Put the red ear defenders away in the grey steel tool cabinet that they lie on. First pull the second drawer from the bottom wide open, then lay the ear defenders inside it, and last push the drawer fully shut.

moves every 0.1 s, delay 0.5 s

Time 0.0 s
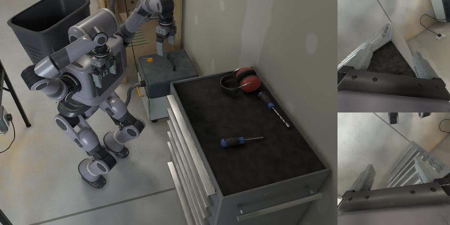C545 R432727525499600500548500587094e372697494 L496717570500600500549500587094e471697628

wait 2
R507512499502501499500
R515526499504502497496
R520536498505503496500
R523541498506504495500
R525544498507505495500
R526546498507505494495
R525547498508505493500e507517485
R525547499508505493497e507517487
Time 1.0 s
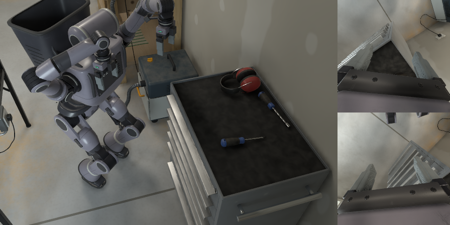C545 R435733525501600503550497587090e373699492 L496717570500600500549500587094e471697628

R525546499508505493500e509518487
R525547499509505493500e510520487
R525546499509506493500e510521487
R525547498509506492495e511522488
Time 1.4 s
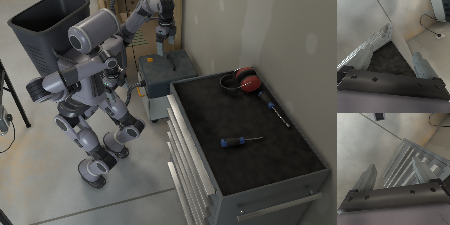C545 R446752524509599512555485582085e377707484 L496717570500600500549500587094e471697628

R524547498509506491500e511522489
R523547499509507491497e511527488
R523548499509507491500e512536486
R523548498510507491500e511539487
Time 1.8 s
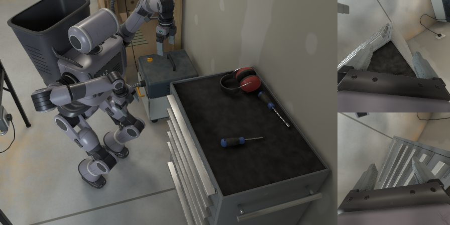C545 R456772524520595523559469575082e381714479 L496717570500600500549500587094e471697628

R523547497510507490500e511536491
R522547497510507490495e509539492
R521548497509508489500e511542495
R521548496509509489497e508545496
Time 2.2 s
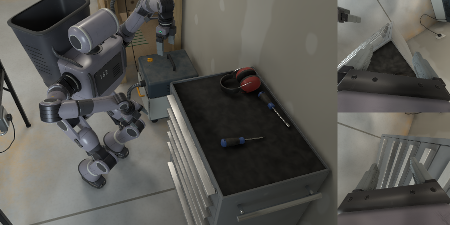C545 R467793524534588533560453564074e386725474 L496716570500600500549500587094e471697628

R520547496509509488500e504551499
R519546496508509488497
R516541497506508489500
R514537495505508489500
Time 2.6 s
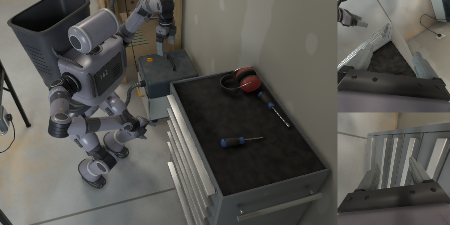C545 R476814523549577542558436550069e391742469 L496717570500600500549500587094e471697628

R513536493505509489497
R513538494505510489500
R513541493505511489500
R511541493504511488500
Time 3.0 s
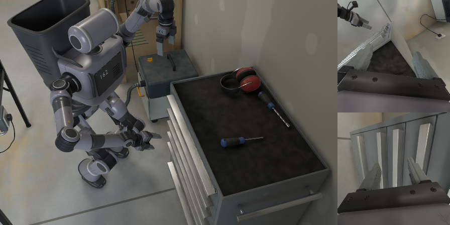C545 R484835523566561544552421533063e394763469 L496717570500600500549500587094e471697628

R509538494504510488496
R507533495503509490500
R506526496502508493500
R504515497501505496500
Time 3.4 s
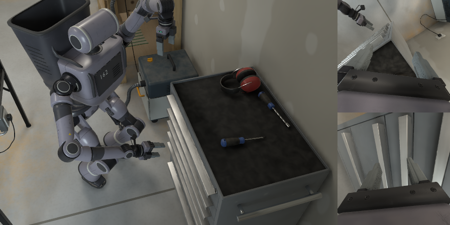C545 R490851522579546540541411520060e387791475 L496717570500600500549500587094e471697628

hold
R500501499
hold
R501501500
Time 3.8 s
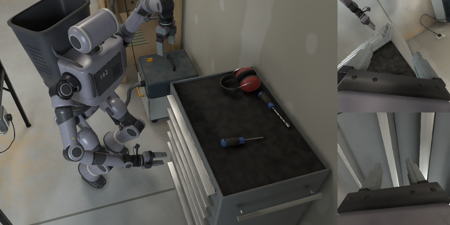C545 R494867520591530530528404510056e386809489 L496717570500600500549500587094e471697628

R510501503
R522502507
R529504508
R531504509
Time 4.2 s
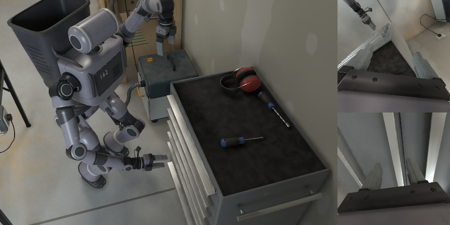C545 R494871520593526527525403508056e387812493 L496717570500600500549500587094e471697628

R527503508
R520503506
R511502502
R504500501
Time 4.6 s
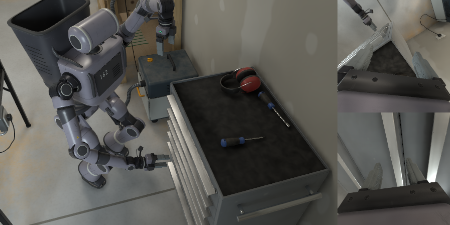C545 R499871521593526527525403507056e392813495 L496717570500600500549500587094e471697628

R504500501500500501460
R504500501500500501460
R504500501500501501460
R503502501500501501460
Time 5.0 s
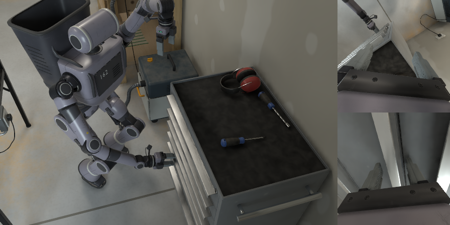C545 R511873525593526527525403508056e405812502 L496717570500600500549500587094e471697628

R502502500500500501490
R502502500500500502490
R501502500499500502490
R499502500
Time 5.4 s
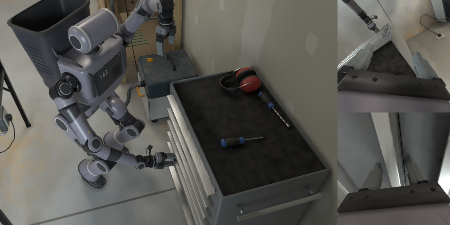C545 R511872525593525527523403508048e406812503 L496716570500600500549500587094e471697628

R497502499
R494502498
R491502497
R489502497
R485502496
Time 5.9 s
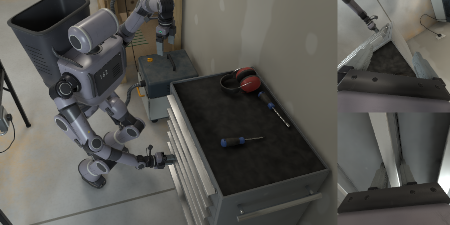C545 R511873525593524527523403507030e406812503 L496717570500600500549500587094e471697628

R481502494
R477502493
R473502492
R469502491
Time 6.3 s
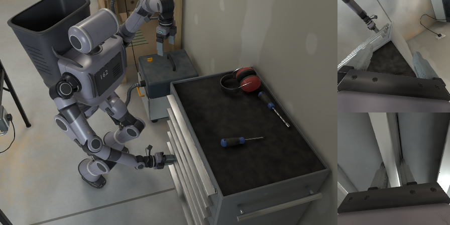C545 R510873524593524527523403507030e405812502 L496717570500600500549500587094e471697628

R463502489
R459502488
R455502487
R453502486
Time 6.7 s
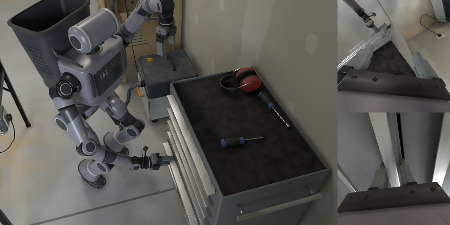C545 R503873522593524527523403507030e398813498 L496717570500600500549500587094e471697628

R454502487
R458502488
R464502490
R469502491
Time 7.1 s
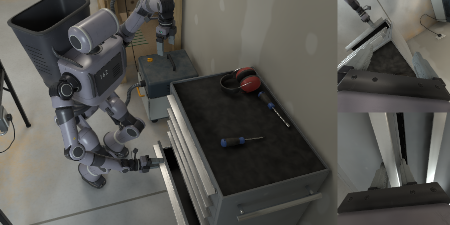C545 R488873518593524527523403507030e383812491 L496717570500600500549500587094e471697628

R475502493
R480502494
R485502496
R488502497
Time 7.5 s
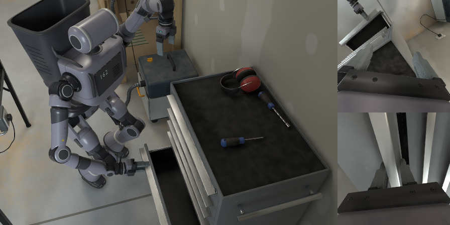C545 R469873512593524527524403506030e368808485 L496717570500600500549500587094e471697628

R490502497
R491502498
hold
hold
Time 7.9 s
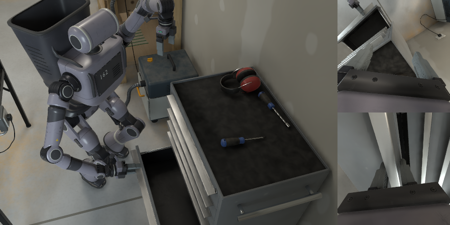C545 R458873509593524527523403506030e361804483 L496717570500600500549500587094e471697628

hold
R494502498 L504502499500504498460
R496502499 L509504499499508496460
R498502499 L513506498499511495460
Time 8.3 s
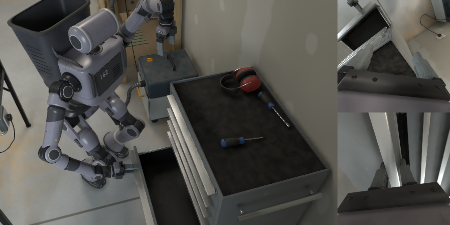C545 R456873508594523527522403506030e360803483 L496717570500600500549500587094e471697628

R500502500 L516508498499513494500
L518510498500515493488
L520510498501517492500
L520509498502518492500
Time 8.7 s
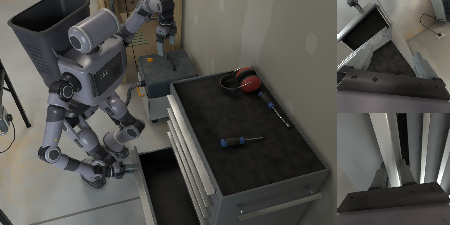C545 R455872508594523527522403506030e360803483 L497717570501600500551500586094e471697628

L519509499503517493500
L520509500504517494500
L520509500505518494500
L519509500505517495500e503503498
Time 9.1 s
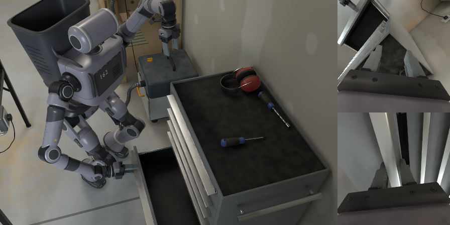C545 R455872508593523527523403506030e360803483 L504720569510600498566495575054e474698630

L519509500506517495500
L519508500506517495500
L519508500506517495500
L520508500507517495500
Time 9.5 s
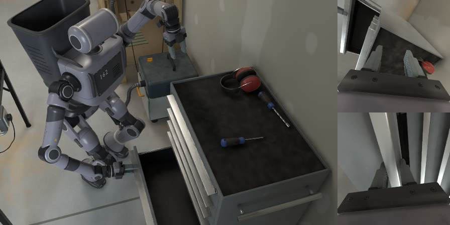C545 R455872508593523527523403506030e360803483 L512724569520598498583485554052e477700631

L520508500507518495500
L519508500507518495500
L519507500507517496500
L519507499507517496500
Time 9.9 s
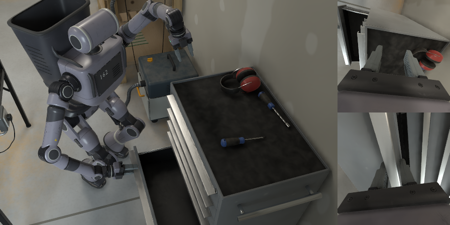C545 R455872508593523527523403506030e360803483 L521728569527596500592474529052e479702629

L520507499507517495500e503504498
L520507500507517495500e503503498
L519507499508517496500
L520507499508517496500
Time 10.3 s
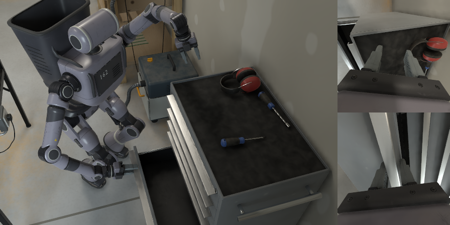C545 R455872508593524527523403506030e360803483 L529732569534594502594466501052e481705629

L520507499508517495500
L520507500508517495500
L519507499508517496500
L519507499508516496500
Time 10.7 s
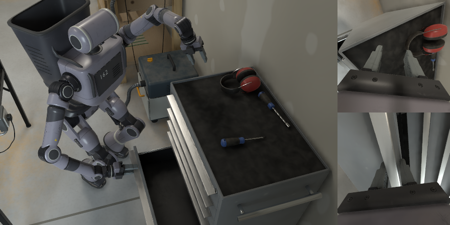C545 R455872508593524527523403506030e360803483 L538734569541591502588461473052e483707627

L519507499507516495500
L519506499507515495500
L517506499507514496500
L513504499506512497500
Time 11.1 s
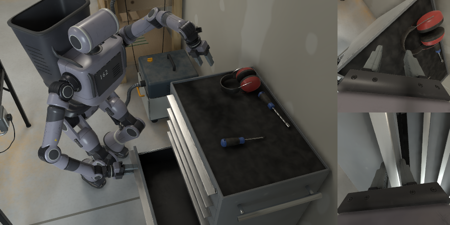C545 R455872508593524527523403506030e360803483 L546738568547588502575461447052e486710626

L510503500504509498500
L506502500502504499500
L502501499501501499500
hold
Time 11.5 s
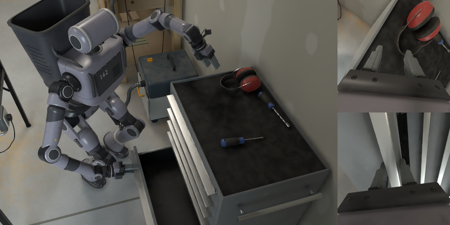C545 R455872508593524527523403506030e360803483 L555741568553585500557464426052e488713626

hold
L509507503499502501500e502502502
L518516507499504502500
L524523509499505503500
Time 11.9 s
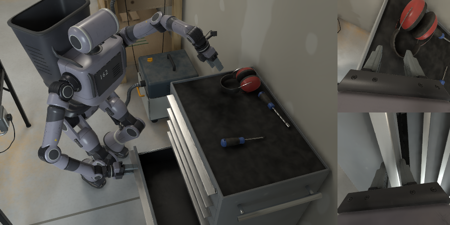C545 R455872508593524527523403506030e360803483 L559742568556583498546468417052e490715626

L523525507498505503500
L519526504499503502500
L514526502
L510523499500501500500
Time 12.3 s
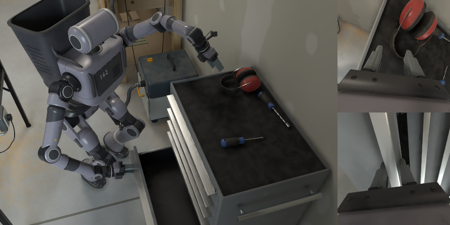C545 R455872508593524527523403506030e360803483 L561743568556583497544467416052e490716626

L508517499
L504509500
L501503500
L500501500
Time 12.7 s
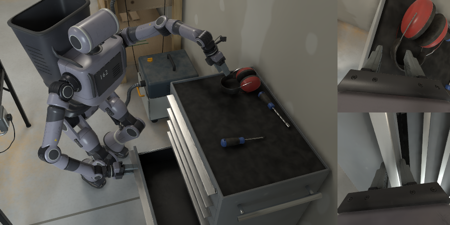C545 R455872508593524527523403506030e360803483 L570753571552585492540468414052e495723627

L500501500500500500460
L500501500500500500460
L500501500500500500460
L500501500500500500460
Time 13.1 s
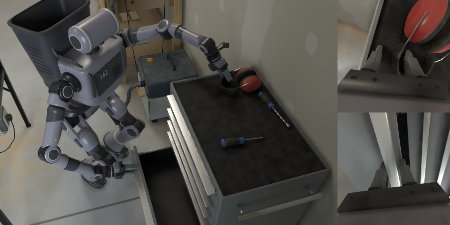C545 R455872508593524527523403506030e360803483 L573761571552585492539468414052e497727627

L500500500500499500481
hold
L501498499
L501492500
L500485500
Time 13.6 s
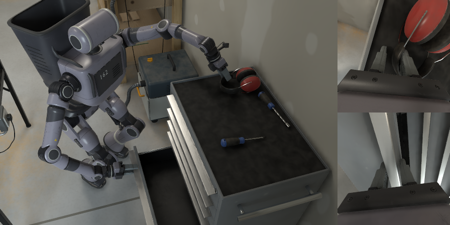C545 R455872508593524527523403506030e360803482 L573761571552585492539467414019e497727627

L497477500
L493472500
L487469501e492481503
L482470502e492478510
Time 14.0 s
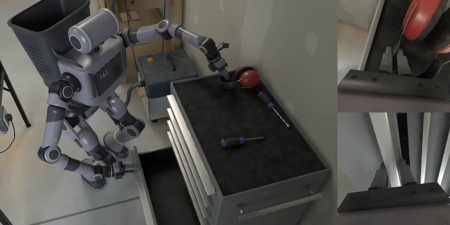C545 R455872508593524527523403506030e360803482 L573761571552585493540468414013e497727626

L482475503e493481512
L485481503
L491489501
hold
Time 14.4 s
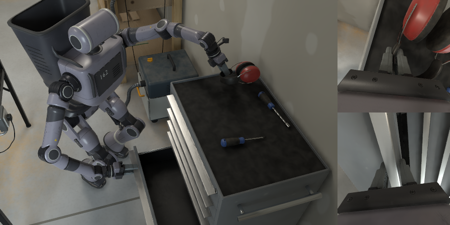C545 R455872508593524527523403506030e360803483 L572753571552585492540468414013e495724625

hold
hold
L494501496502503499500
L487502492504506499500
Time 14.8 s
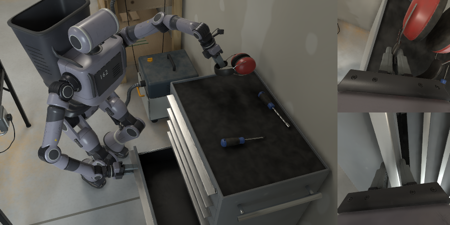C545 R455872508593524527523403506030e360803483 L564742572552585492540468414013e492716629

L482502489506508498500
L478503487507509498500
L473504484508511499500
L469505480508514499500
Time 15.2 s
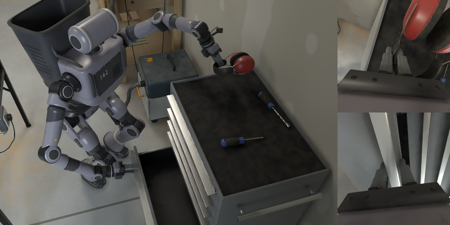C545 R455872508593524527523403506030e360803483 L563741572552585492540468414013e491716629

L466505478508515498500e492491497
L465506477506516498500e492490498
L464506476505517498500e493492498
L464506476503517498500e495494499
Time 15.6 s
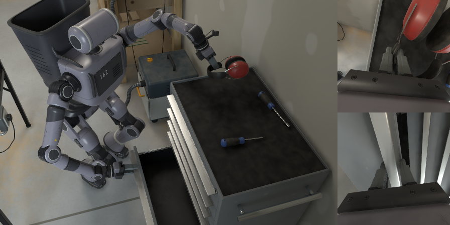C545 R455872508593524527523403506030e360803483 L556743568552585494530475408013e490714630

L463507475502517498500e496495499
L463507476501517498500e496496499
L464507476500517498500e497497499
L465508477499517498500e497498498
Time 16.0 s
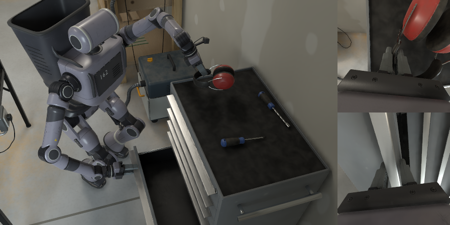C545 R455872508593524527523403506030e360803483 L541745559552585493508487401013e487711629

L466509477498517498500e498499498
L466510477498517497500e499500497
L467513478498517497500e501502496
L467517478498517498500e501504494
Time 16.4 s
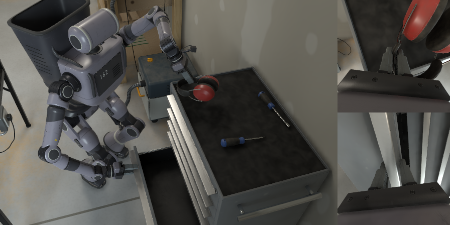C545 R455872508593524527523403506030e360803483 L525749548552584483481491402013e485708628

L468523478499517499500e502507491
L469530479500515500500e502509487
L473536481500513500500e503512485
L478539484501510501500e503514484
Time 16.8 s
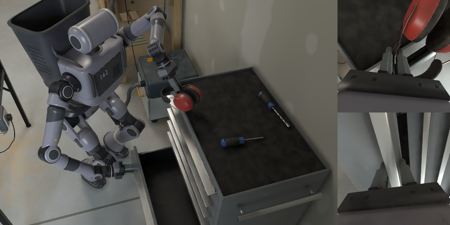C545 R455872508593524527523403506030e360803483 L510753538549582469456492410013e484708627

L483537488501507501500e502514484
L487533490501505501500e501513486
L491528492501503501500e500512488
L494522494500502501500e500509490
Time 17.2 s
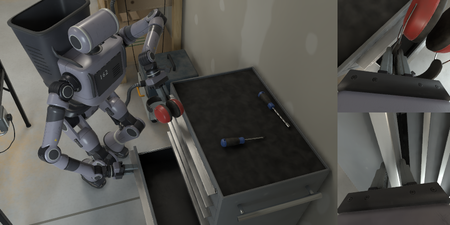C545 R455872508593524527523403506030e360803483 L496763529541581457435493424013e485711622

L496512497
hold
hold
hold
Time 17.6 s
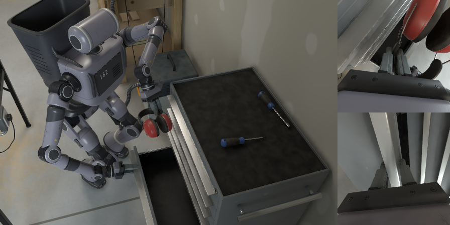C545 R455872508593524527523403506030e360803483 L488780523535582455427494432013e485717615

hold
hold
L501498499
hold
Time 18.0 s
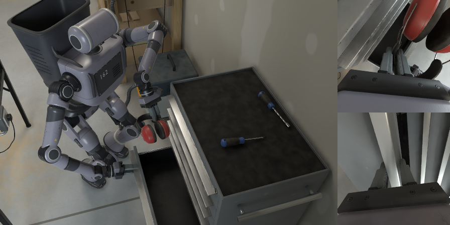C545 R455872508593524527523403506030e360803483 L486786521533583455426494434013e485720612

hold
L500500500
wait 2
Re496501501 L500501500499500501500
Re494503500 L500504500e500504501
Re495503497 L500507500e500507500
R500501500e495503495 L500509500e500510500
Re494504495 L500511500e500513500
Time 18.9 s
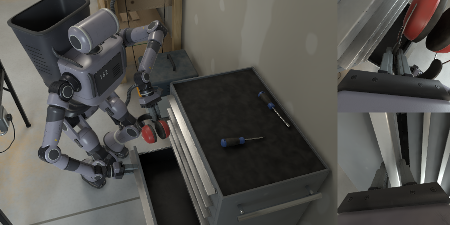C545 R455872508593524527523403506030e360803483 L487785521533583455426494434013e485720612

Re493506495 L500513500e500515500
Re492507494 L500516500e500517500
Re492508494 L500518500e500519500
Re491508495 L500519500e500520500
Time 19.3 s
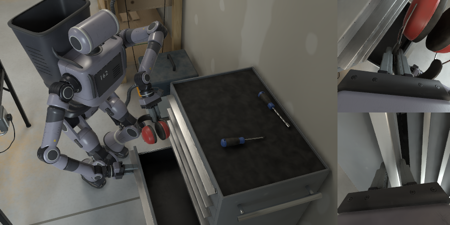C545 R455873508593524527523403506030e358804482 L487787521532583455426493434013e485721612

R500501501e492509495 L500519500e500520500
Re492509495 L500520500e500520500
Re492509495 L500520500e500521500
Re493509496 L500520500e500521500
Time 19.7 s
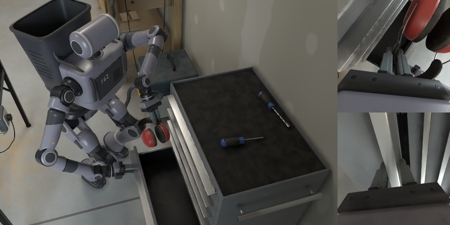C545 R455873508593524527524403506030e355807480 L487794521533583455426493433013e485728612

Re493509496 L500519500e500520500
Re493509497 L500517500e500519500
Re494508497 L500515500e500517500
Re495507498 L501513500e500514500
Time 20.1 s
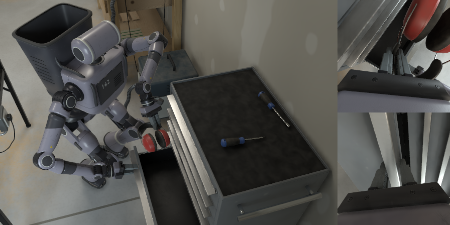C545 R455873508593525527524403506030e352811478 L487803521532583455426493433013e485737612

R499502502499499501500e496506498 L501512500e500512500
Re497504498 L500509500e500510499
L500506500e500507499
L500503500
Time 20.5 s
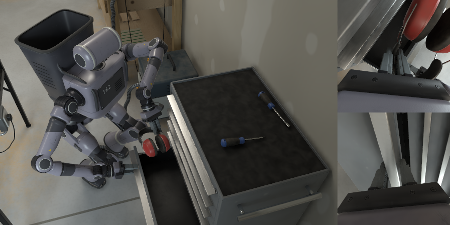C545 R455873508593525526524403506030e349815477 L486812521532583455426493434013e485746613

hold
hold
hold
L500511498500500499500
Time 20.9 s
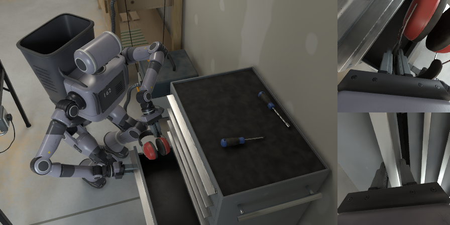C545 R456873508593524526524403506030e347818476 L487817521533583455426493433013e485751613

L501523497501500499500
L502533497501499499500
L504537497501499499500
L505543496502500498500e497520482
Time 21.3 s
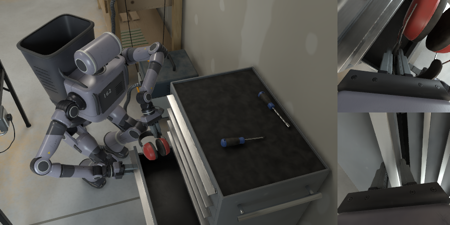C545 R456873508593524526523403506030e347819476 L487818521532583455426493434013e485752613

L507548497502499496500e496525480
L508551499503499495500e502536484
L510551502504500495500e509549490
L511550505505499494500e507552492
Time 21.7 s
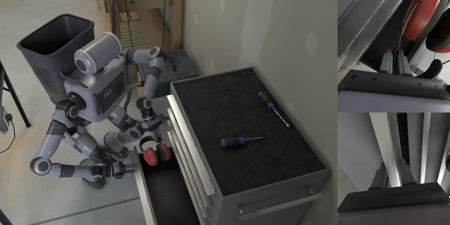C545 R456873508593524526523403506030e347819476 L487829520534584457426496433013e486756609

L512550507505499493500e503550494
L509549506504501494500e500546498
L507548506503504497500e501546502
L504546504502506500500e499538503
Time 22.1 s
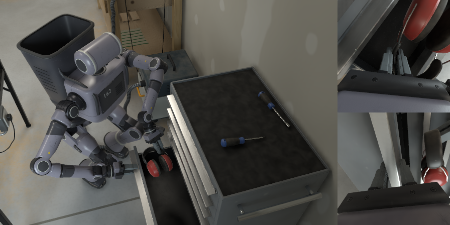C545 R456873508593524526523403506030e347819476 L491850519539584462427504432013e485768602

L503544503501507502500e498536505
L501542501500506502500e496537506
L501539501499504503500
L500532500497499506500
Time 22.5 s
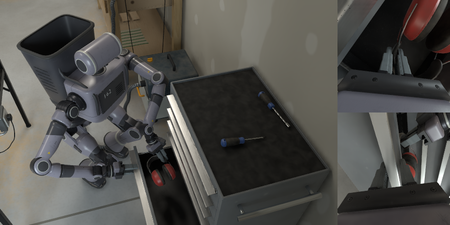C545 R456873508593524526523403506030e347819476 L496873521546583469427515433013e487790599

L500525499495495508500
L500518499495494508500
L500515499496495507500
L501515499497497505500
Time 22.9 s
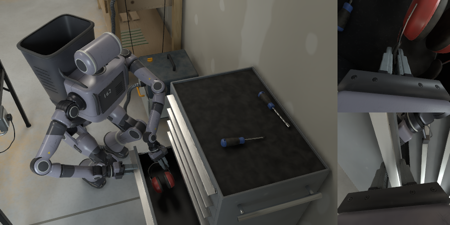C545 R455873508593524526523403506030e347819476 L497892522541585467421515440013e486807601

L500516500
L500515500
L500512499499500500500
L500507500
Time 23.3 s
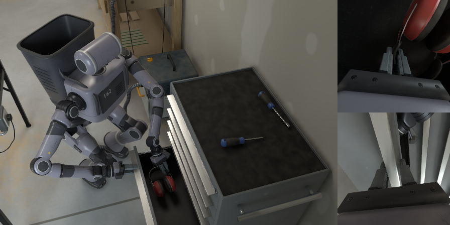C545 R455873508593524526523403506030e347819476 L497903522534587465424504435013e483816602

L500503501
hold
hold
L500503501502499501534
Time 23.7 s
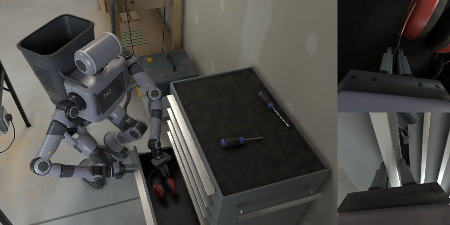C545 R455873508593524526523403506030e347819476 L497909522532587464425500434013e479821602

hold
L500503502501500500500
hold
hold
hold
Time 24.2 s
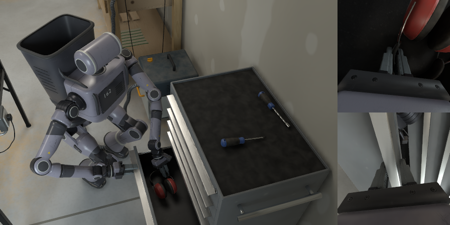C545 R455873508593524526523403506030e347819476 L497910522532587463425499434012e479823602

L498494499
L495486499
L491476500
L488469500
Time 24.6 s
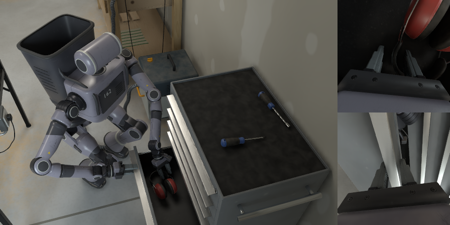C545 R455873508593524526523403506030e347819476 L497911522532588464425500433046e478823602

L485462500
L482457502e515469501
L480453503
L480452504
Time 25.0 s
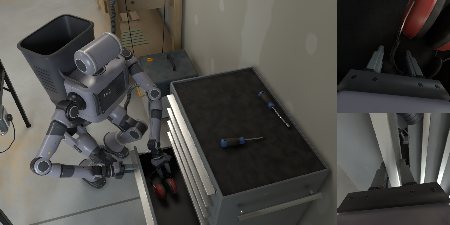C545 R455873508594524526523403506030e347819476 L496908522532588465425500433046e480821602

L481451505
L483450507
L485450509
L487451510
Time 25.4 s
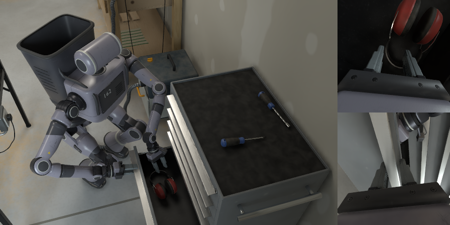C545 R455873508594523527523403506029e347819476 L489892522532588464425500433046e487810604

L488451511
L488450512e504467508
L489451512
L490455511
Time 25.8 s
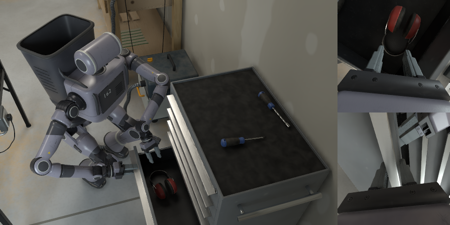C545 R455873508594523527523403506029e347819476 L481870525532588464425500433046e492797605

L491462509
L493468507
L496479505
L498491503
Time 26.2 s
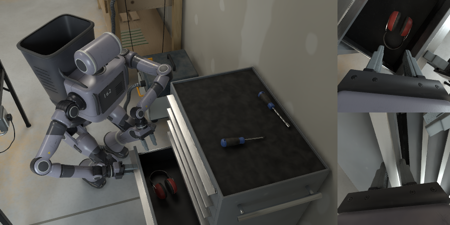C545 R455873508594523527523403506029e347819476 L475848530532588464425500434046e494783609

hold
hold
L500500499
R504502503
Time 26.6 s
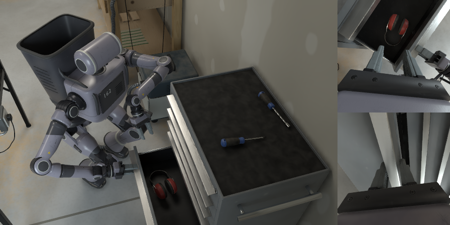C545 R455873508594523527523403506029e347819476 L471831534532588465425500433046e495774612

R513502505
R522502508
R529502510
R534502511
R540502513
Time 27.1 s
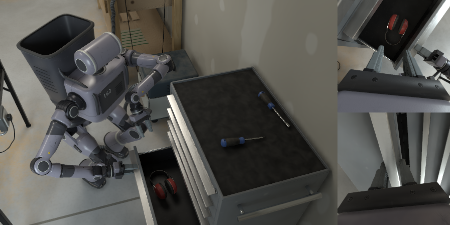C545 R455873508594523527523403506029e347819476 L471829535532588465425500433046e495772612

R543502514
R545502514
R545502514
R543502513
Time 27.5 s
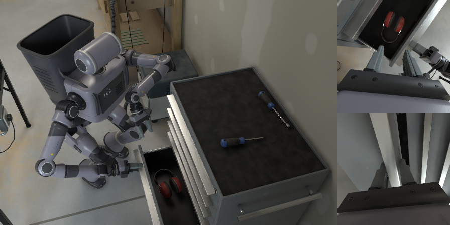C545 R464873511593524527523403506030e352825478 L471829535532588465425500433046e494772612

R538502511
R533502510
R528502508499500502500
R523502507
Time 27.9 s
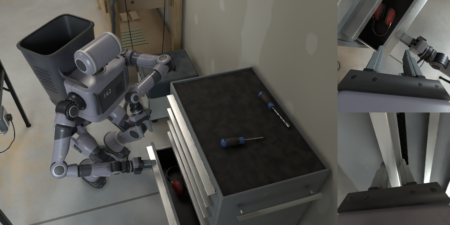C545 R483873516593524527523403506030e364840486 L471829535532588465425500433046e494772612

R518502505
R515502504
R514501504
R512501503
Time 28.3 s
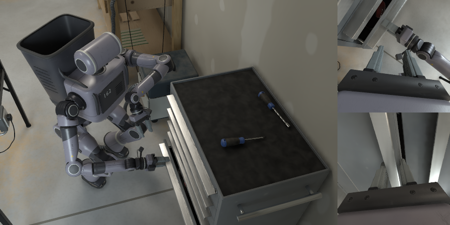C545 R500873522593524527523403506030e379847494 L471829535532588465425500433046e494772612

R508501502
hold
hold
R505501502
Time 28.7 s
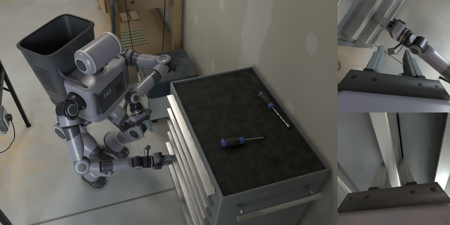C545 R509873524593524527523403506030e388848497 L471829535532588465425500433046e494772612

R503501501499500502526
hold
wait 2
R502498498
R494497496
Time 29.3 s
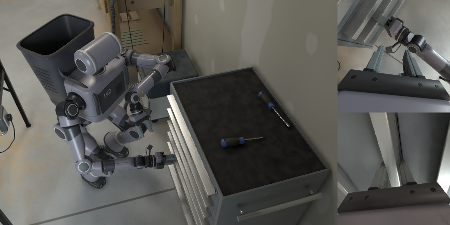C545 R511873525593524527523403506030e389848497 L471829535532588465425500433046e495772612

R483496493
R473496491
R469496490500500500524
R467496491
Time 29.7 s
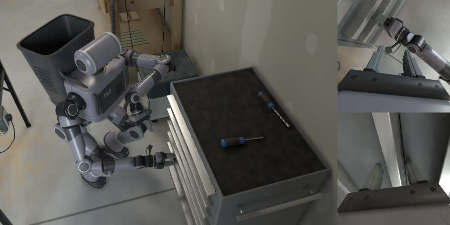C545 R511874525593526527525403507055e389848498 L471829535532588465425500433046e494772612

R468495491500500499538
R473495493
R480497494
R489498497
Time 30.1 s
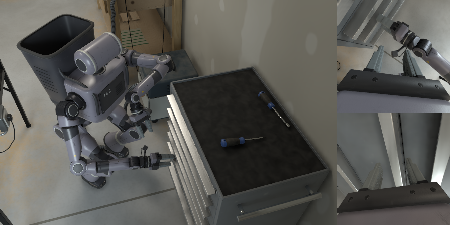C545 R502872522593526527525404507056e382849496 L471829535532588465425500433046e495772612

hold
R500500500
hold
hold
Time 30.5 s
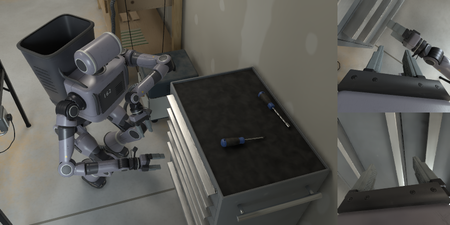C545 R489870518593526526525403507094e369846492 L471829535532588465425500433046e495772612

hold
hold
hold
hold
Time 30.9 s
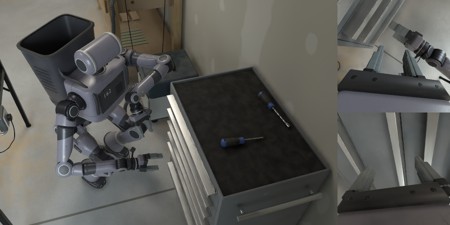C545 R488870518593526527525403507094e366845491 L471829535532588465425500433046e495772612

hold
hold
hold
hold
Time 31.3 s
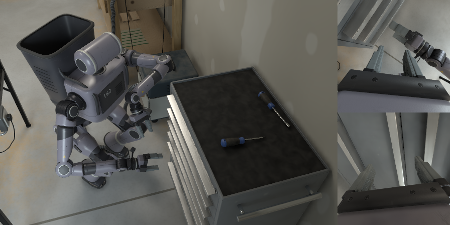C545 R488870518593526527525403507094e366845491 L471829535532588465425500433046e494772612

hold
hold
hold
hold
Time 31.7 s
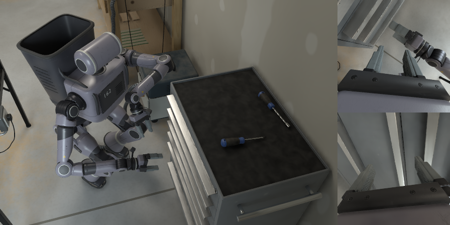C545 R488870518593526527525403507094e366845491 L471829535532588465425500433046e494772612

done
